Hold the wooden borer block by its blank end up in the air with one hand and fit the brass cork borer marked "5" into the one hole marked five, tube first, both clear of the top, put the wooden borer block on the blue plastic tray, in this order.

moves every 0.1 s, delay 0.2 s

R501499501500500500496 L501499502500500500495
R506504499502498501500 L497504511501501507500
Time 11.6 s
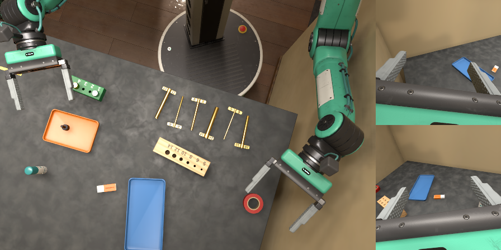C582 R423679283520525405402497479110e440710411 L550672223438526426427518566110e608711336

R515513496505495504497 L491511526501502517491
R525521493508491506500 L487520541501503525500
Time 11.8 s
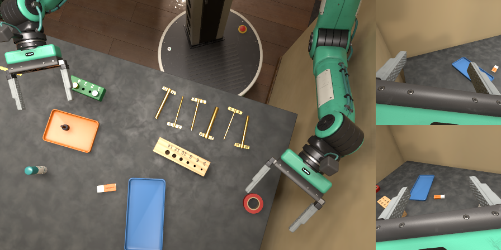C582 R423679283520525405402497479106e440710411 L550672224438526426427517566104e608711336

R532526491510488507496 L485523551499504529495
R535529489511486508500 L486526554496503527500e488532569
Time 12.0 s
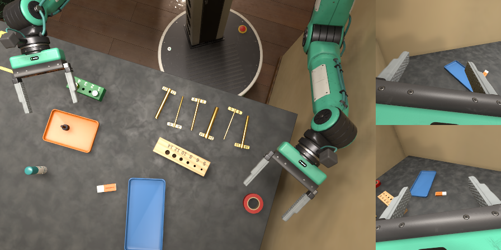C582 R427683282523530408404494474103e438710411 L548675230434517427427505568100e606715342

R536529489511486508496 L487528554493502522495e497525569
R536528489511485508500 L490527549490501514500e505517561
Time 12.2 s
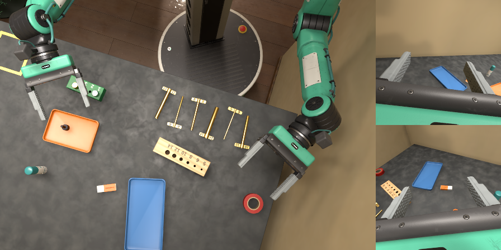C582 R434689279530538413407492465099e434708410 L545681241430502429429491570095e601723355

R536528489511485508497 L492525544488500506495e509511551
R535528490510485507500 L494522538486499499500e509507541
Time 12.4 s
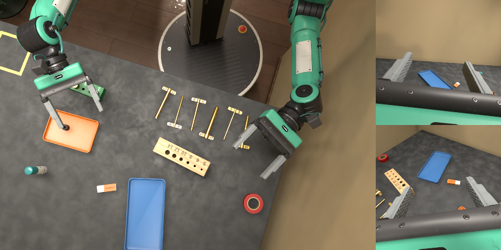C582 R443697276538549421413490452095e426706404 L541688254430486430431485571090e601730376

R535529490510484506500 L495520534485498495495
R534529490510484506500 L495519532484497491500
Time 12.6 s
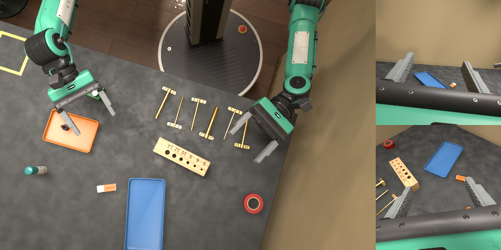C582 R448701274542555428418489444092e423705401 L540692260431481430431490572085e602731381

R533529491509485506500 L495520531482497486495
R532530492509485505500 L496521531480497481500
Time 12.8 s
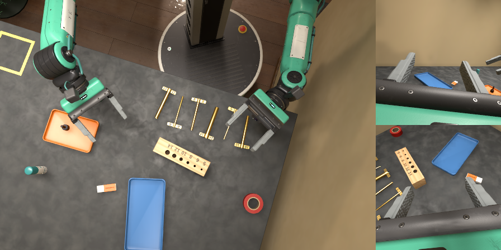C582 R456708272547562437425490434092e418704395 L539696267431476431429501571080e603732389

R531531492508485504500 L497521530478496477495
R529530492507486504500 L498520528477495474500
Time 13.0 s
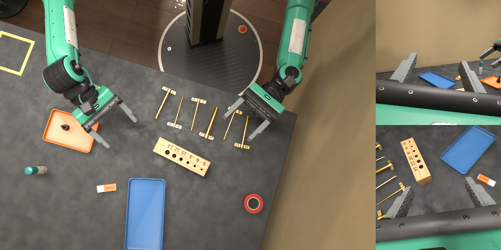C582 R462714270551567447433492426092e414703387 L538700273430475433429518568075e602733396

R527529492507487503500 L498519525477495473495
R522525494506489502500e500503469 L499519523479496472500
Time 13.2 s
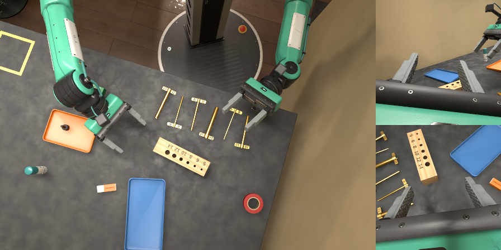C582 R469721268554572456442495419092e411702379 L537705279428477434432541561070e602733402

R517520495504492502500 L499518521480496471495
R511513498502495501500 L500516519480497471500
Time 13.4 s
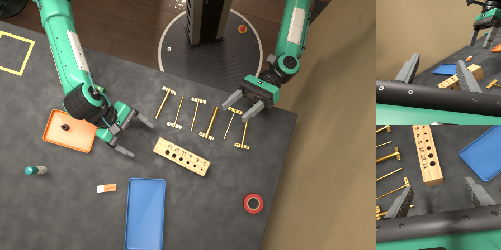C582 R474728266556575465450498414092e409702372 L537709284426481435440562550065e603732407

R505505500501498500500 L500516517481497471496
L501515515481497470500
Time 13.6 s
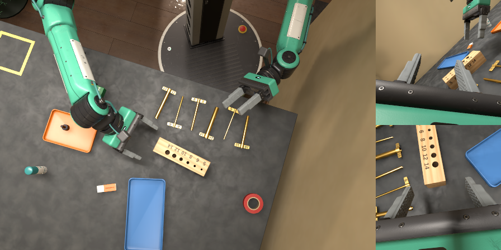C582 R477732265557576470454499411092e410703367 L536713288425488435454580538060e606732410

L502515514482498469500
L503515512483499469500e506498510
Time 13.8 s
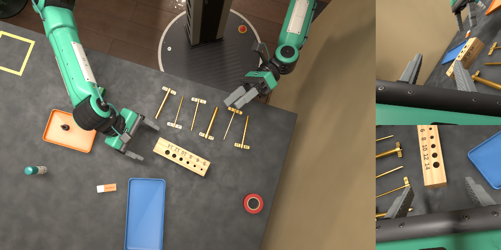C582 R478733265558576471455500411092e410703365 L536716291424495435472593525056e610731413

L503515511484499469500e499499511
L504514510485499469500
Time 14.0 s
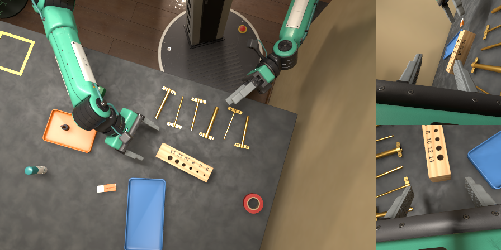C582 R478732265558576471455500411092e410703365 L537720294425504434494599513056e613730414

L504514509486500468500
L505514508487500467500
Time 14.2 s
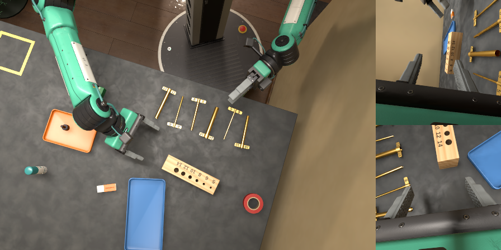C582 R478733265558576471455500411092e410703365 L537723296427513432517599501056e613730417

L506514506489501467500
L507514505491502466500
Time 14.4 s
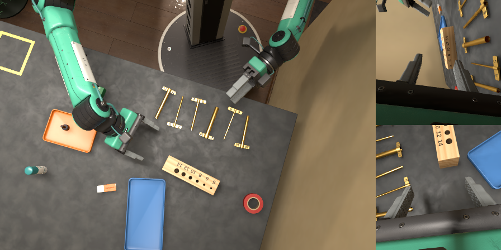C582 R478732265558576471455500411092e410703365 L538726297432523431539592491056e613730419

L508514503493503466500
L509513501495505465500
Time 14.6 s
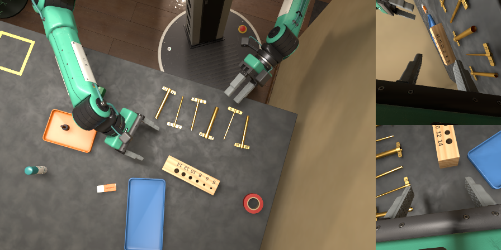C582 R478732265558576471455500411092e410703365 L539729299438533429560579484056e610730421

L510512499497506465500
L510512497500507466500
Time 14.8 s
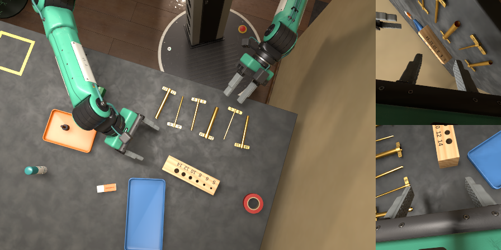C582 R478732265558576471455500411092e410703365 L541732299445544429577560479056e608730421

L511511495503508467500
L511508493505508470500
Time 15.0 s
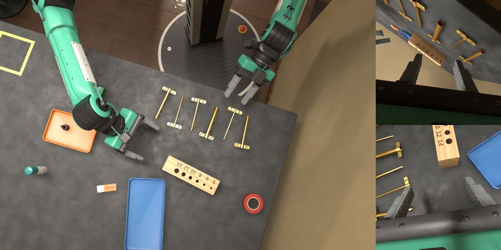C582 R478732265558576471455500411092e410703365 L543735298455556431588539474056e608731417

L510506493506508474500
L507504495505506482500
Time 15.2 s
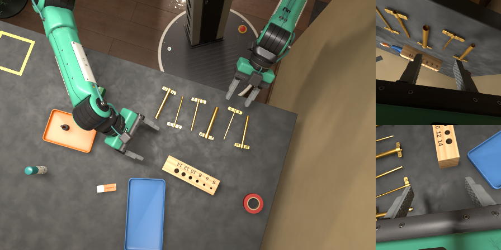C582 R478732265558576471455500411092e410703365 L545737297465567435593518469056e608732411

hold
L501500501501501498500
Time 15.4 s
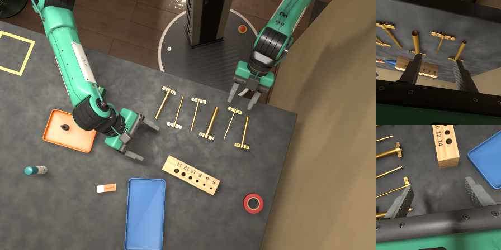C582 R478733265558576471455500411092e410703365 L547739295475576440593501463056e608733400

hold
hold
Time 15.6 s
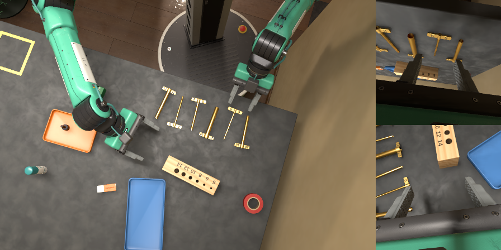C582 R478732265558576471455500411092e410703365 L547739295476577441593500463056e608733399

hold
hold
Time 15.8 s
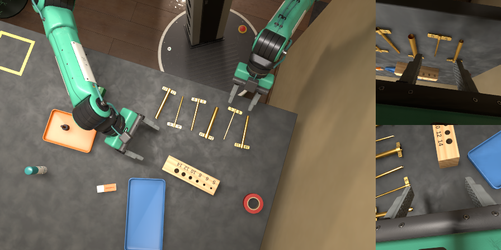C582 R478732265558576471455500411092e410703365 L547739295476577441593500463056e608733399

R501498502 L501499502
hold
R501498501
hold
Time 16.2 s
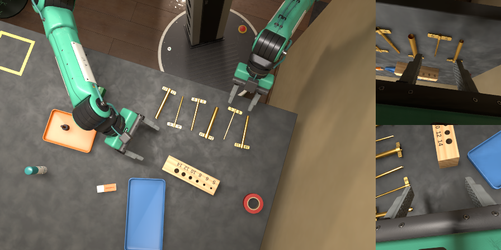C582 R478732265558576471455500411092e410703365 L547739295476577441593500463056e608733399

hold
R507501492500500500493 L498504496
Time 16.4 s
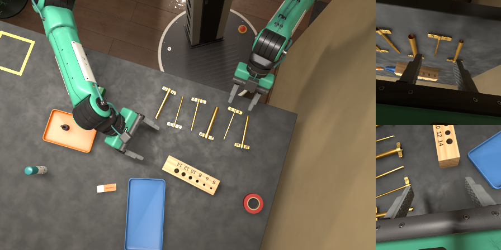C582 R478732265558576471455500411092e410703365 L547739295476577441593500463056e608733399

R513503482500500500486 L496510492499500500500
R519510476 L496515492
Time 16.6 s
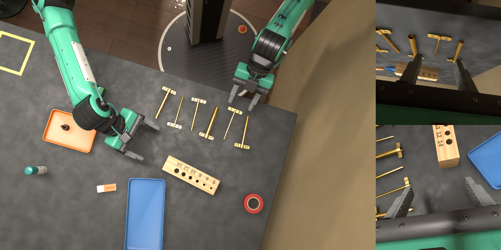C582 R478732265558576471455500411091e410704364 L547739295476577441593500463056e608733398

R523517475500499501494 L497518494
R525522478 L498517497500499501500
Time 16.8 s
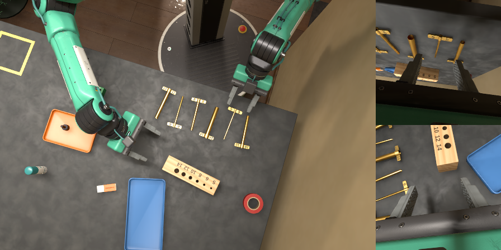C582 R480733261558576471455500411078e411704361 L546741294476577441593500463056e607733398

R524524482499499500494e523516481 L499515500
R521523488e522515488 L500512501
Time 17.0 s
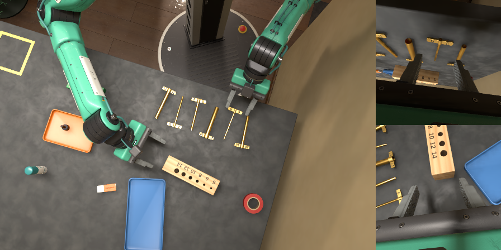C582 R485737256558577472456500410072e414707354 L546745292476577440593500463056e607733398

R518521491500500500497e519512491 L500509501
R514517493 L500506501
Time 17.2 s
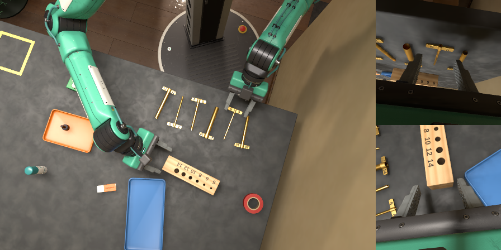C582 R490742251558577472457500410066e419710350 L545748291476577440593500463056e607733399

R511514495 L500504501
R509510497 L501504501
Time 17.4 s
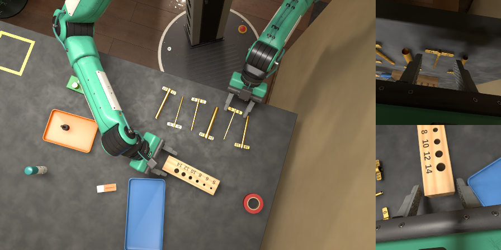C582 R494747249558577472457500410063e423713348 L545750291476577440593500463056e607732399

R507507498 L501503501
R504503499
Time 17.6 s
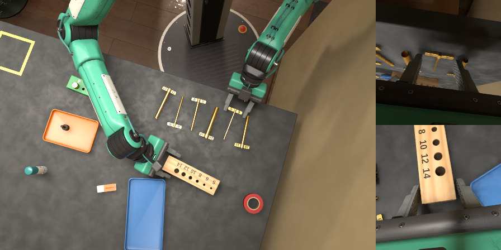C582 R496750248558577472457500410063e425714347 L545751291476577440593500463056e607732399

hold
L500500501
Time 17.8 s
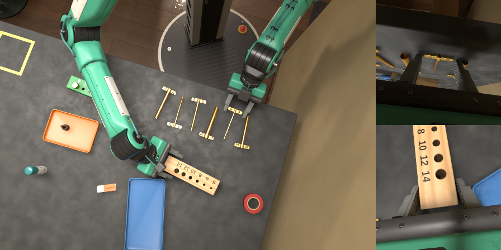C582 R498752247558577472457500410063e427715346 L545752291476577440593500463056e608732400

R500499502500500500460 L500500501500500500460
R500499502500500500460 L501499501499500500460
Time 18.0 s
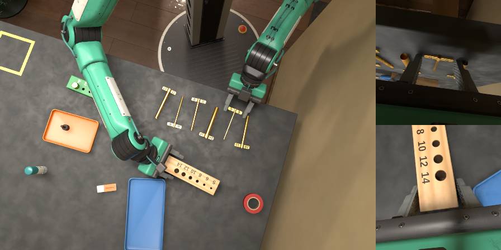C582 R498752247558577472457500410063e427715346 L545752291476577440593500463056e608732400

R500499501500500500460 L501499501499500500460
R501499501500500500490 L501499501500500500490
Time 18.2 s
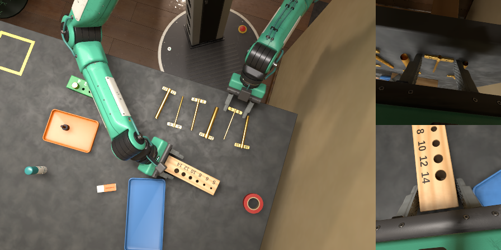C582 R498752247558577472457500410058e427715346 L545753291476577440593500463053e607732400

R501499501500500500490 L500499501500500500490
R501499501500500500490 L500499501500500500490
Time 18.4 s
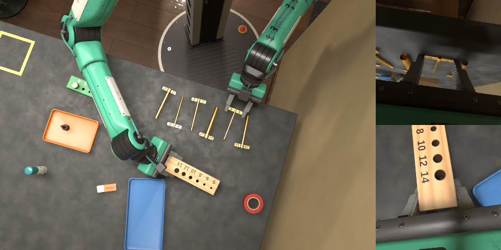C582 R498752247558577472456500410050e427715346 L545753291476576440593500463049e608732400

hold
hold
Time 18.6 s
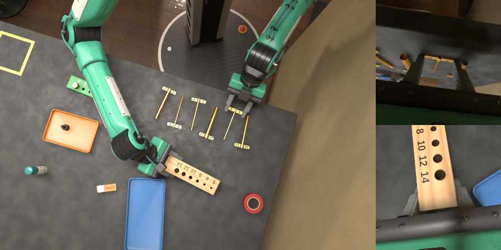C582 R498752247558577472456500410050e427715346 L545753291476576440593500463049e608732400

L501499501
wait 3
R501494501 L501483501
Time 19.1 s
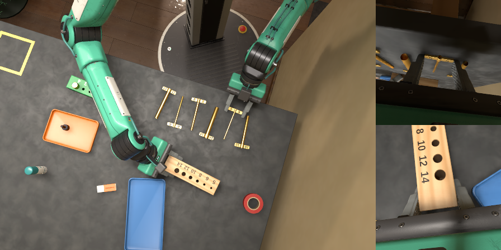C582 R498752247558577472456500410050e427715346 L545753291476576440593500463049e608732400

R501489501 L501467500500500502500
R502484501499500500500 L500459499498499512500
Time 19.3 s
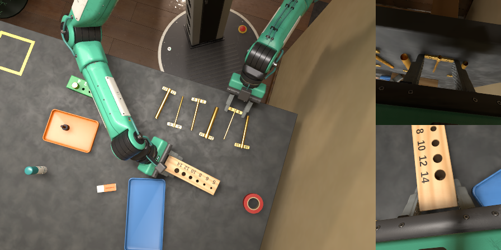C582 R498752247558577472456500410050e427715346 L545752291476577440593500463049e608732400

R504481501 L499461500497498523500
R506478502497498500500 L500465501497498531500
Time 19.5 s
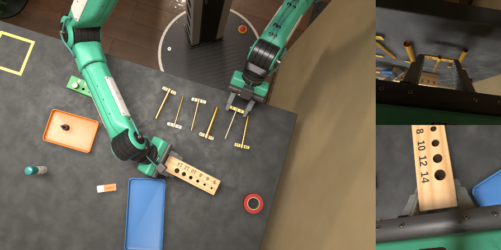C582 R498749247557577472456500410050e426714345 L545742291472574439593506464049e607732398

R508476503496496501500 L500468501498498535500
R509477503495494502500e499498493 L500472500501498536500
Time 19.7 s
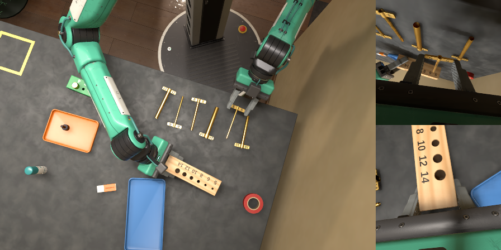C582 R499745247557577472457499410050e426713344 L545735291458566437590525465049e609732402

R511478502494493502500 L500475500503499536500
R512480502493492502500 L501477501505500535500
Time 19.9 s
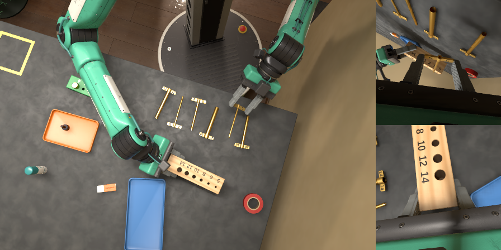C582 R500742248557577472460496409050e425713344 L545730291447556437584542466049e610732403

R512482502493492502500 L501478501508500535500
R512483503493491502500 L501479501511500534500e506499503
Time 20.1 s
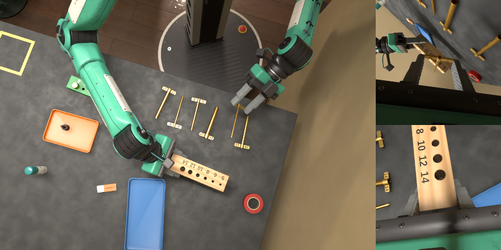C582 R502738248557577472465491407050e425713342 L545725290434543438571563468049e613732406

R512485503493491502500 L502479501512501533500e500500502
R512486503493492502500 L502480501514502532500
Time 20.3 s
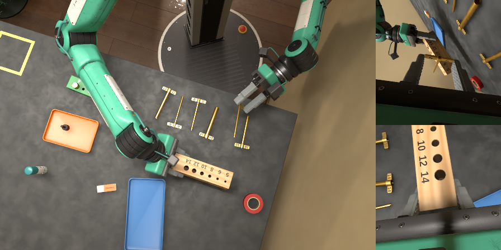C582 R505735248557577471471486405050e424712340 L545721290425529440553581474049e616731407

R512486503493492503500 L502481501516502532500
R512486503493492503500 L503482500518503531500
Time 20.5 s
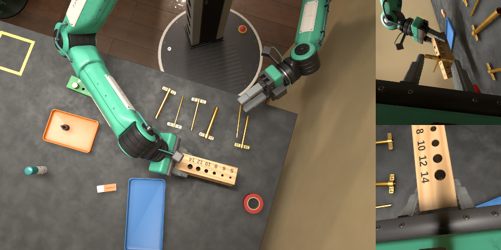C582 R507732248558577471478481404050e424711339 L545717290420517443532593482049e616731407

R512487503493492502500 L503483499519503529500
R512488503493492502500 L503484498521503528500
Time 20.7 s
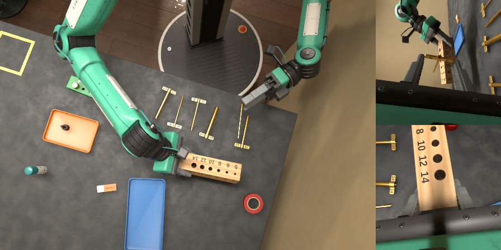C582 R510729249557577471484476404050e424710337 L545713290416505445510599494049e614731408

R512487502493492502500 L503484498523503527500
R512488503494492502500 L504485498524503526500
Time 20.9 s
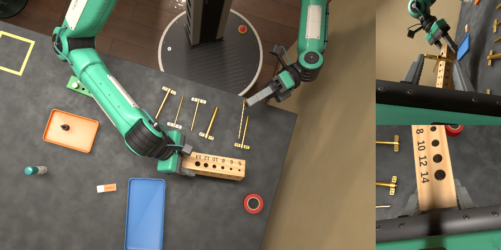C582 R512727249557576471490471405050e424710335 L546710289415495447489599508049e612732407

R512488503494493502500 L504485498524504525500
R510488503495494502500 L504485496525503523500e490501498
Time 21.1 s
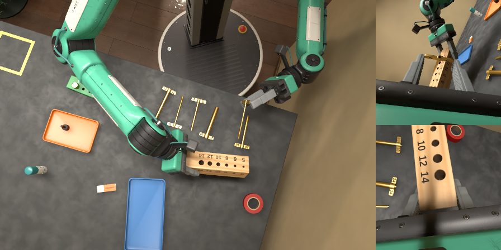C582 R514725249558576470496466406050e424709333 L547707289416488448471592525049e609732407

R508489502496495501500 L504485495526503522500e492500497
L504486495527503521500e496500496
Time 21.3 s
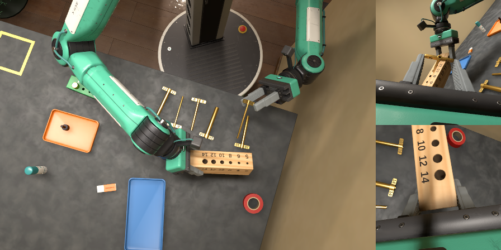C582 R517723250557576470502462407050e425709331 L547704288417482447456579542049e607732407

R501497502 L504487494527502519500e500501495
R501498502500500500500 L504487493526502516500e502501494
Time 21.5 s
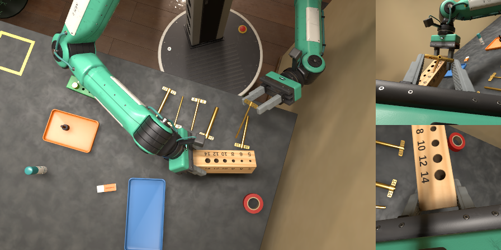C582 R518721250558576470505460408050e425708329 L548700286419480444444557560049e606732406

L504488493525501514500e502500492
L504488493524500511500e502500490
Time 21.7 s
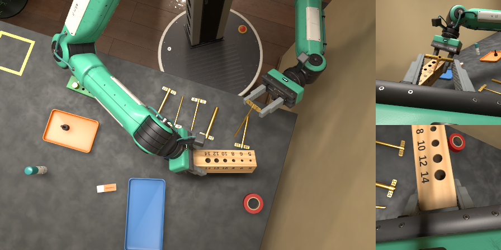C582 R518721250558576470505460408050e425708329 L549698285421481442440542568049e606732406

L503489492522499508500e499501488
L503488491521498505500e495501485
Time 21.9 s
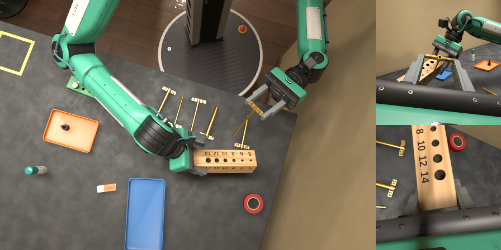C582 R518721250557576470506460408050e425708329 L549696283422484440437524574049e606732404

L503488489520497501500e490501480
L504487486519495495500e485500472
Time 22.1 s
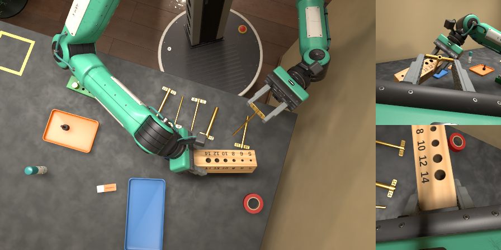C582 R518721250557576470506460408050e425708329 L550694281423490437436509576049e606733402

L505486482517492489500
L506487479511490481500
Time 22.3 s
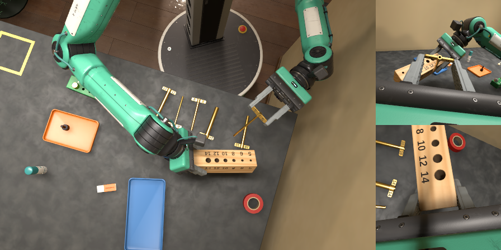C582 R518721250557576470506460408050e425708329 L550692278425499434434498575049e604733398

L507489478505489476500
L508492480500490477500
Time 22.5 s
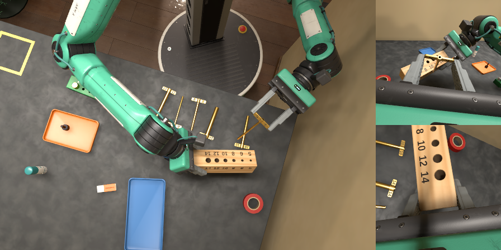C582 R518721250557576470506460408050e425708329 L551689274429514430429496571049e600732391

L507495483498493482500
L504498491498496490500
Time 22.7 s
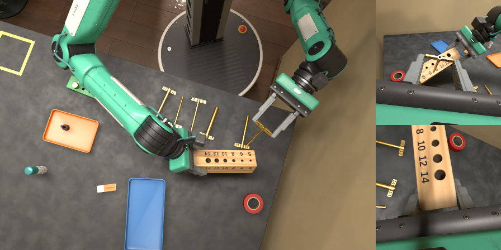C582 R518721250557576470506460408050e425708329 L553687269439528426425508565049e598731382

hold
hold
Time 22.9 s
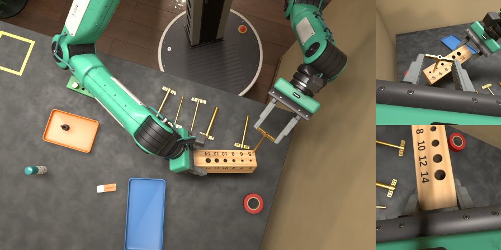C582 R518721250557576470506460408050e425708329 L554686265445533423424518562049e598730376

hold
hold
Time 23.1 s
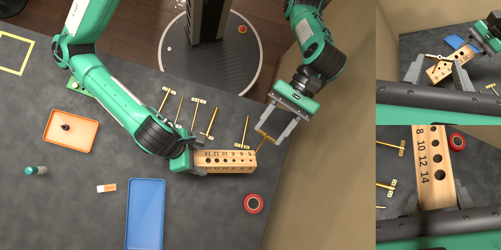C582 R518721250557576470506460408050e425708329 L554686265447533422423519561049e597730375

hold
L499502498500500499500
L498506496
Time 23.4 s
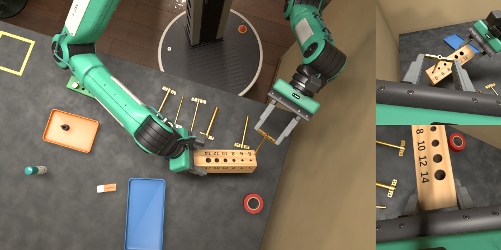C582 R518721250557576470506460408050e425708329 L554686265446533422423519561049e597730375

L497507495
L498508496
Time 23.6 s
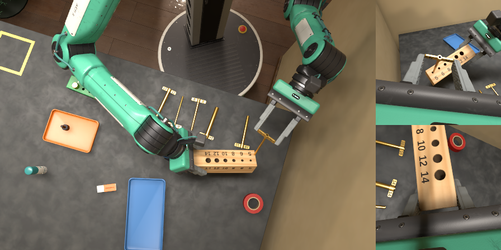C582 R518721250557576470506460408050e425708329 L554687265447534422423520561049e597730375

L499507497
L500505499
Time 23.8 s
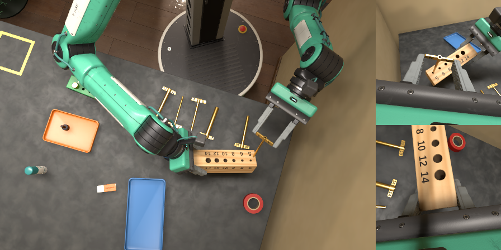C582 R518721250557576470506460408050e425708329 L553689263447534422423520561049e597730375

L501503500
L501502500e505500498
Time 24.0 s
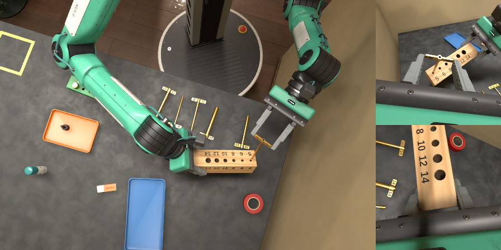C582 R518721250557576470506460408050e425708329 L553690262447534422423520561049e597730375

Le505500497
L501500501
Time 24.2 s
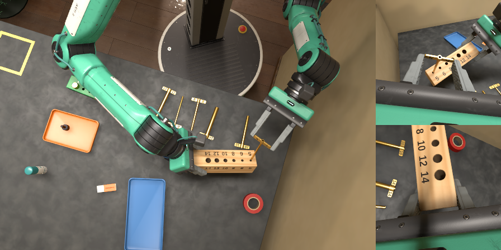C582 R518721250557576470506460408050e425708329 L552691262447534422423520561049e597730376

hold
hold
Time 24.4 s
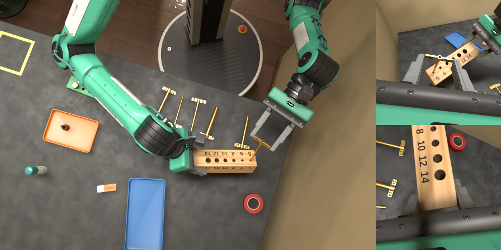C582 R518721250557576470506460408050e425708329 L552692261447534422423520561049e598730375

hold
hold
L501498502
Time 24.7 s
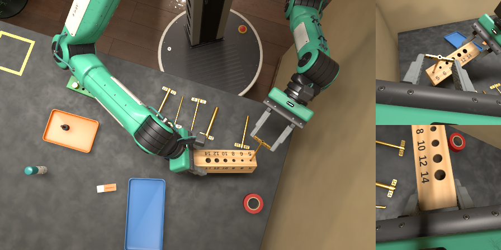C582 R518721250557576470506460408050e425708329 L553692261447534422423520561049e598730376

hold
hold
hold
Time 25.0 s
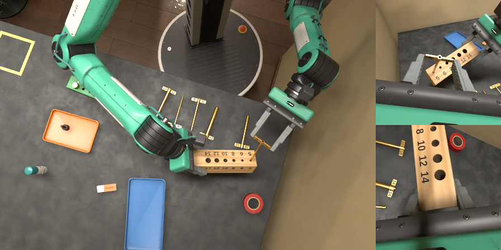C582 R518721250557576470506460408050e425708329 L553692262447534422423520561049e598730376

L501500501
L500501501
L500502500
L500502500
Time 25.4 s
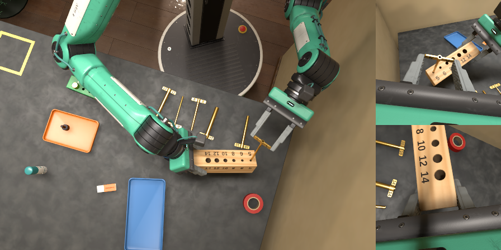C582 R518721250557576470506460408050e425708329 L553692262447534422423520561049e598730375

L501503500
L501504500
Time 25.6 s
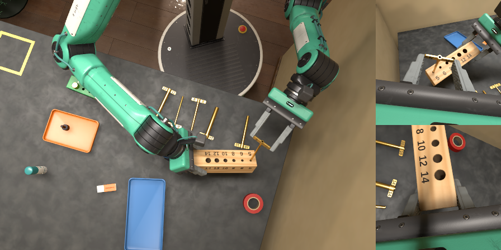C582 R518721250557576470506460408050e425708329 L552692261447534422423520561049e598730376

hold
hold
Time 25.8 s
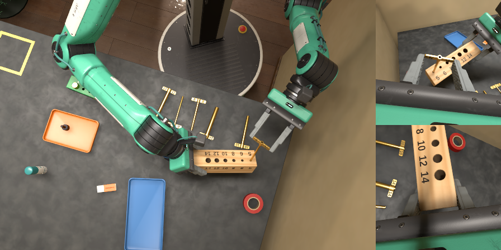C582 R518721250557576470506460408050e425708329 L552693261447534422423520561049e598730376

hold
L500503499
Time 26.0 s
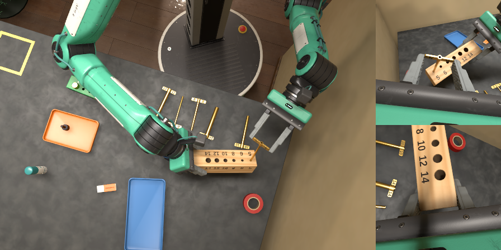C582 R518721250557576470506460408050e425708329 L552694261447534422423520561049e598730376

L500507497
L500511496
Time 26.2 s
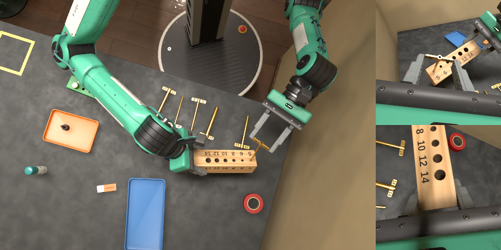C582 R518721250557576470506460408050e425708329 L552694261447534422423520561049e598730376

L500513496
L500512496
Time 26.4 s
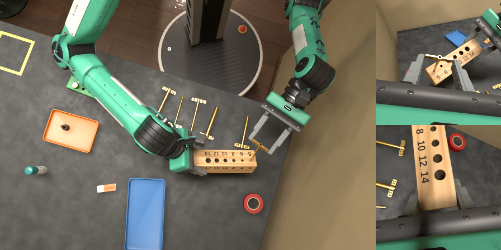C582 R518721250557576470505460408050e425708329 L552697259447534423423520561049e598731377

L500509497
L500506498
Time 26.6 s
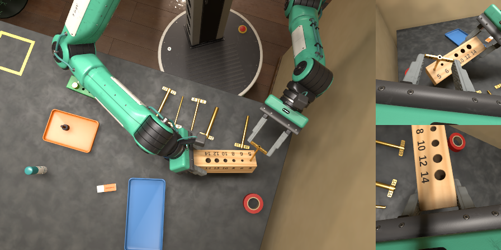C582 R518721250557576470506460408050e425708329 L552700258447534423424520561049e598731377

L500505499
L501502500
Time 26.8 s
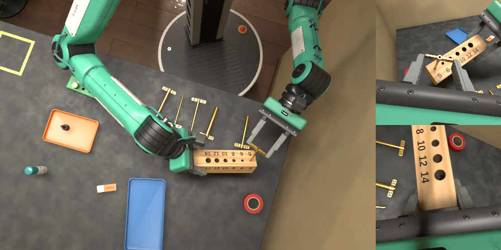C582 R518721250557576470505460408050e425708329 L552701257447534423423520561049e598731378

L501500501
L501499501500500500500
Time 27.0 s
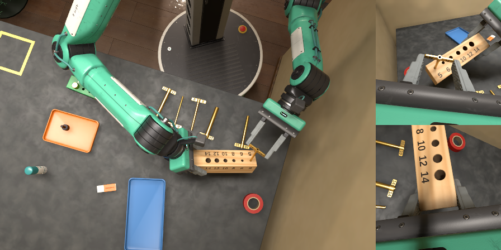C582 R518721250557577470505460408050e425708329 L552702257447534423423520561049e598731378

hold
L501499501500500500515
hold
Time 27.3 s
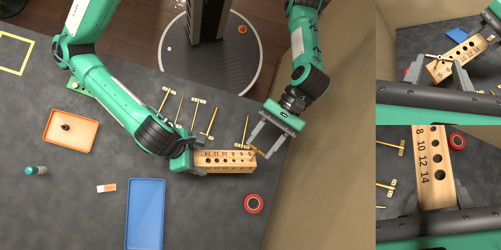C582 R518721250557577470505460408050e425708329 L552702257446534423424519561049e598731378

hold
hold
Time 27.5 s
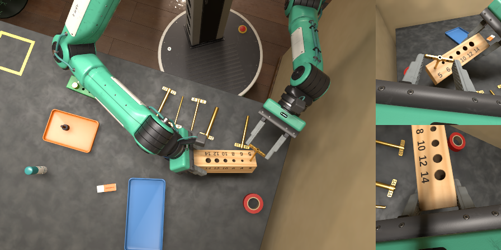C582 R518721250557577470505460408050e425708329 L552702257446534423424519562061e598731378

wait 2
L508492514500500500509
R498498500500501499500 L517485527500500500516e513502514
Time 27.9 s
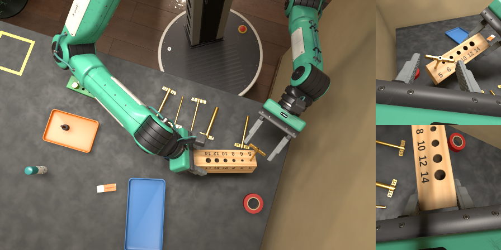C582 R518721250557576470506460408050e425708329 L552702257446534423424519561064e598731378

R488499494503508499500 L523479536e517502518
R477500487506516499500e501502505 L523476537e517502516
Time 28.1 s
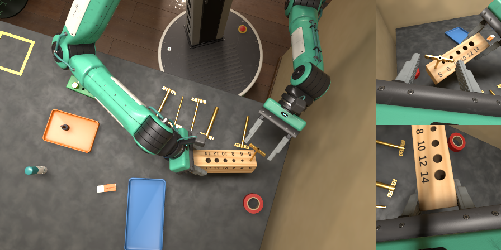C582 R518721250557577470506460408050e425708329 L553701258446534423424519561071e599731379

R470502482507522498500 L519478532
R470504482507525497500 L514483524
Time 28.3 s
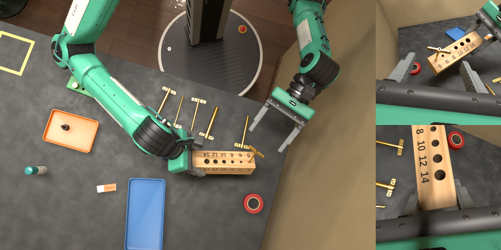C582 R516722249556577469501462408050e425708329 L557697266447534423423519561080e603731383

R471505483507527497500 L508490514
R473505484507527497500
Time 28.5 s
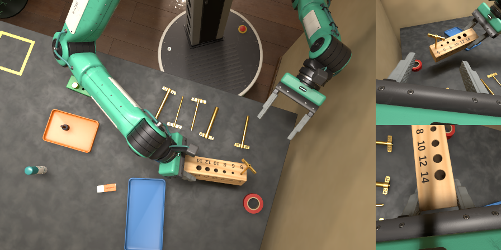C582 R510722245551578465487467407050e425709331 L562693272447534423423519561080e605732386

R474505485506527496500e512511506
R475506485504527495500e515513507 L501499501
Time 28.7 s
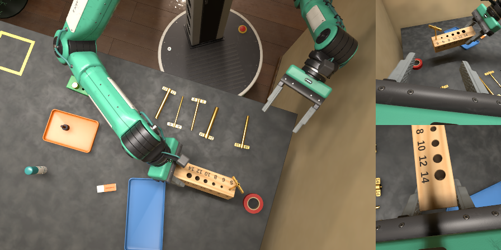C582 R503724241545580460468472409050e425710332 L563690275447534423424519561080e607732387

R476506486503527494500e516513508
R477506487503526494500e517512507
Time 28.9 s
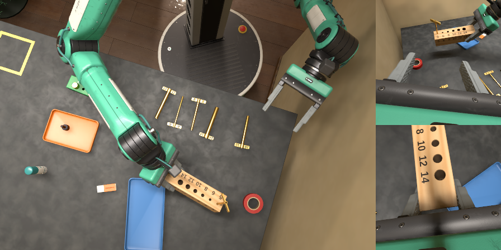C582 R498725237538581455450477416050e428712334 L563690276447534423424519561080e607732387

R477508487502526494500
R478510487501527494500
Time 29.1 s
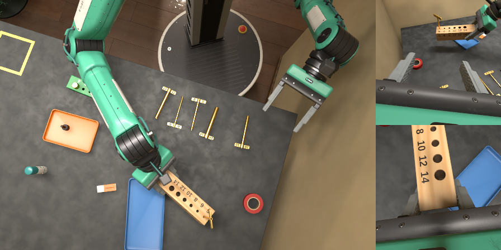C582 R492727234532581451434482427050e431714335 L564690275446534423424519561080e607732387

R478512488500527493500
R478513488499526493500
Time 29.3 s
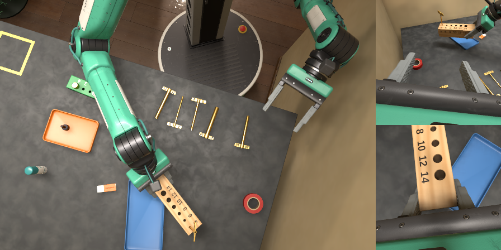C582 R487729231526581447421486441050e434717337 L563690276446534423424519561080e607732387

R479516489498525493500
R481518489497524493500e518509507
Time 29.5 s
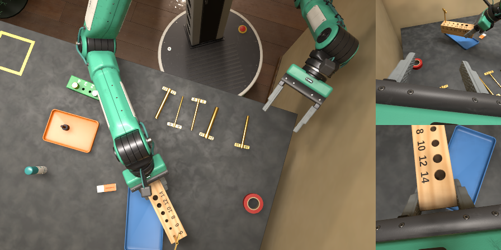C582 R483732228518580443410491458050e438720338 L563690275446534423424519562080e607732387

R485519491497517494500e500501504
R488517493497510497500e485494500
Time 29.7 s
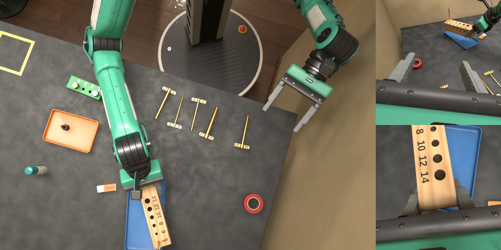C582 R478736225511579440403495475050e443722340 L563690276446534423424519562080e607732387

R493510497498504499500e486494499
R498503501e495497500
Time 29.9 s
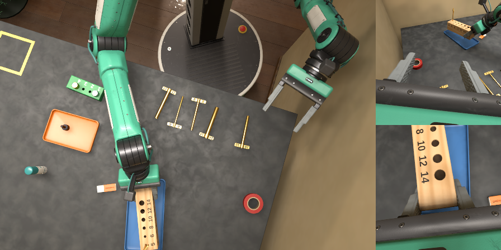C582 R475740223507578438401500489050e444723341 L564690276446534423424519562080e607732387

R501498502499500500500e500499500
Re501500499
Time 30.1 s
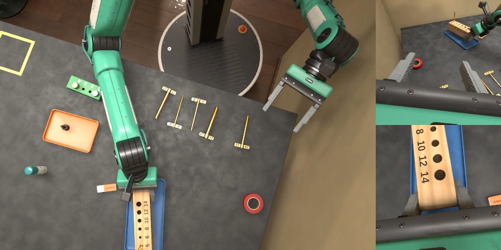C582 R472744221505578437400500493050e440721341 L563690275446534423424519562080e607732387

hold
hold
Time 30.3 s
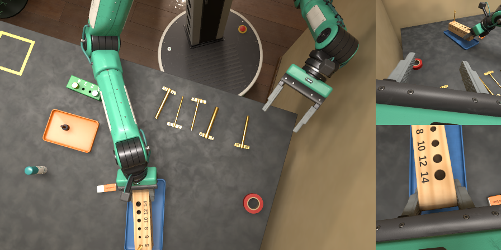C582 R472744222505578437400500493050e440721341 L563690276446534423424519562080e607732387

R501497501498500500500
R501502501497500500500e495498500
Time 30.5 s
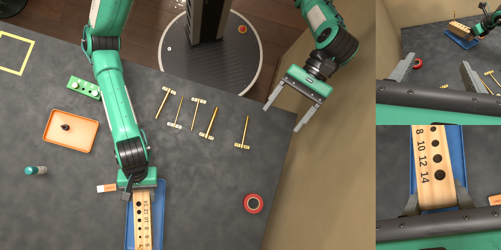C582 R473744222505578437400500493050e440721341 L564690276446534423424519561080e607732387

R502510502496500501500e482491501
R501515502496499501500e476487499
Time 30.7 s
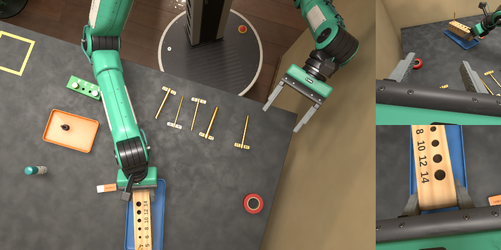C582 R473744222505577436400500493050e439721342 L563690275446534423424519562080e607732387

R500513501e481489498
R500509502e488493497
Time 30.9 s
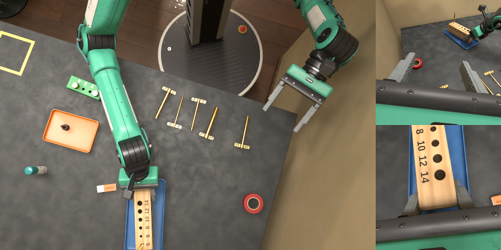C582 R473748222504576435400499492050e434718342 L563690276446534423424519561080e607732387

R501505502e493495497
R501502502e496497498
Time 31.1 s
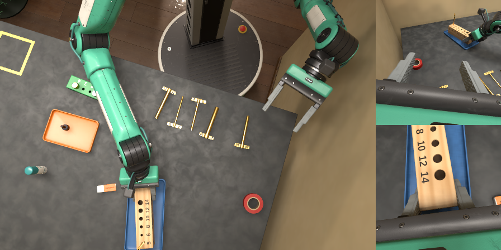C582 R473750222505575435400499492050e433717342 L563690276446534423424519562080e607732387

hold
hold
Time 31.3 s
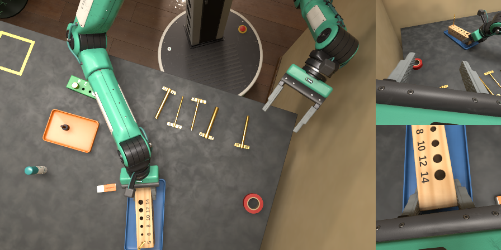C582 R473751222505575434400499492050e431716341 L563690275446534423424519562080e607732387

hold
R500500501500500500510
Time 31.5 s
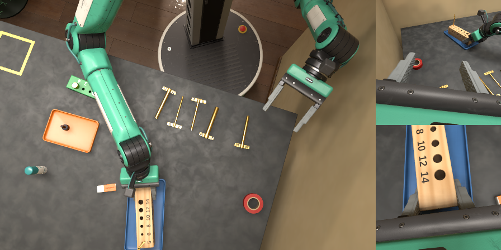C582 R473751222505575435400500492050e430716341 L564690276446534423424519561080e607732387

R500500501500500500508
hold
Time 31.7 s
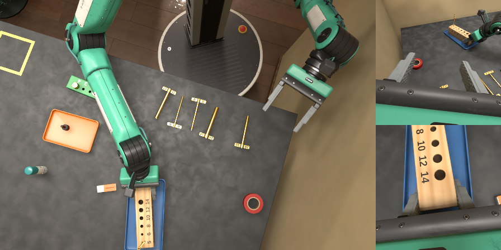C582 R473752222505576435400500492060e430716341 L563690276446534423424519562080e607732387

R501499501
R501490507
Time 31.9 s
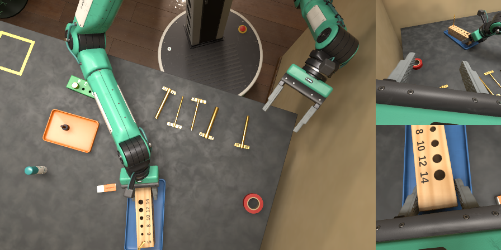C582 R473752222505576435400500492058e430716341 L563690276446534423424519562080e607732387

R500475518
R498459527499500500532
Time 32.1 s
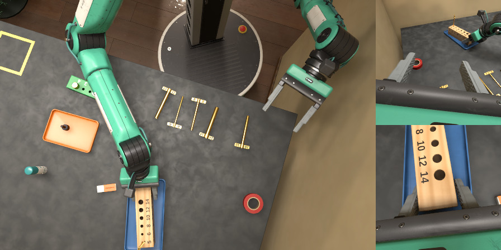C582 R473752222505576435400500492058e430716341 L563690276446534423424519562080e607732387

R498449531
R499450530
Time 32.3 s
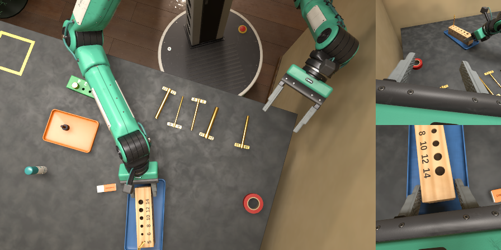C582 R473745226505576435400500492059e428715343 L563690275446534423424519562080e607732387

R500459525
R500472516
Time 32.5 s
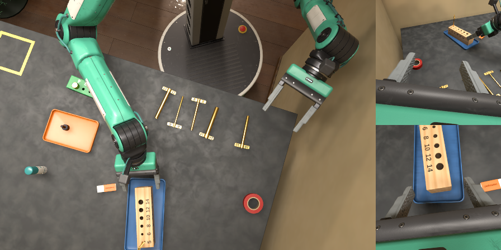C582 R472734233505575434400500492090e424713346 L563690276446534423424519562080e607732387

R500486507
hold
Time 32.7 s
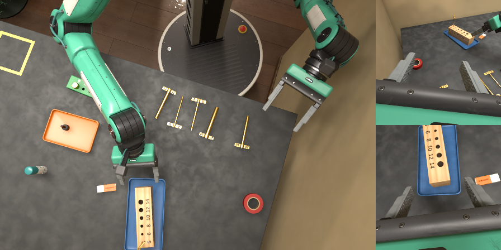C582 R472727237505575434400500492090e421711348 L563690276446534423424519562080e607732387

hold
hold
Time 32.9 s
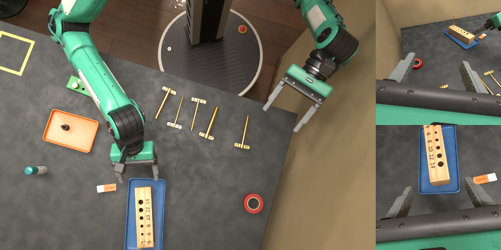C582 R472725238505575434400500492090e420710348 L564690276446534423424519562080e607732387

hold
hold
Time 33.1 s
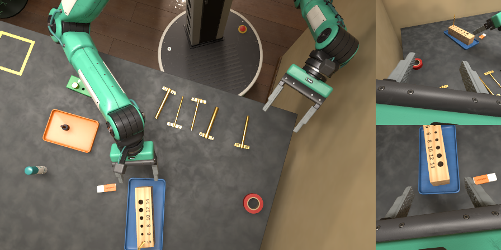C582 R472725238505575434400500492090e420710348 L563690275446534423424519562080e607732387

hold
hold
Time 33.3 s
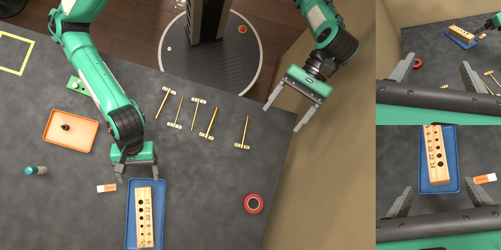C582 R472725238505575434400500492090e420710348 L563690276446534423424519562080e607732387

hold
hold
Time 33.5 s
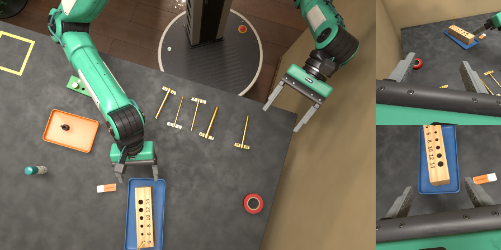C582 R472725238505575434400500492090e420710348 L563690276446534423424519562080e607732387

done
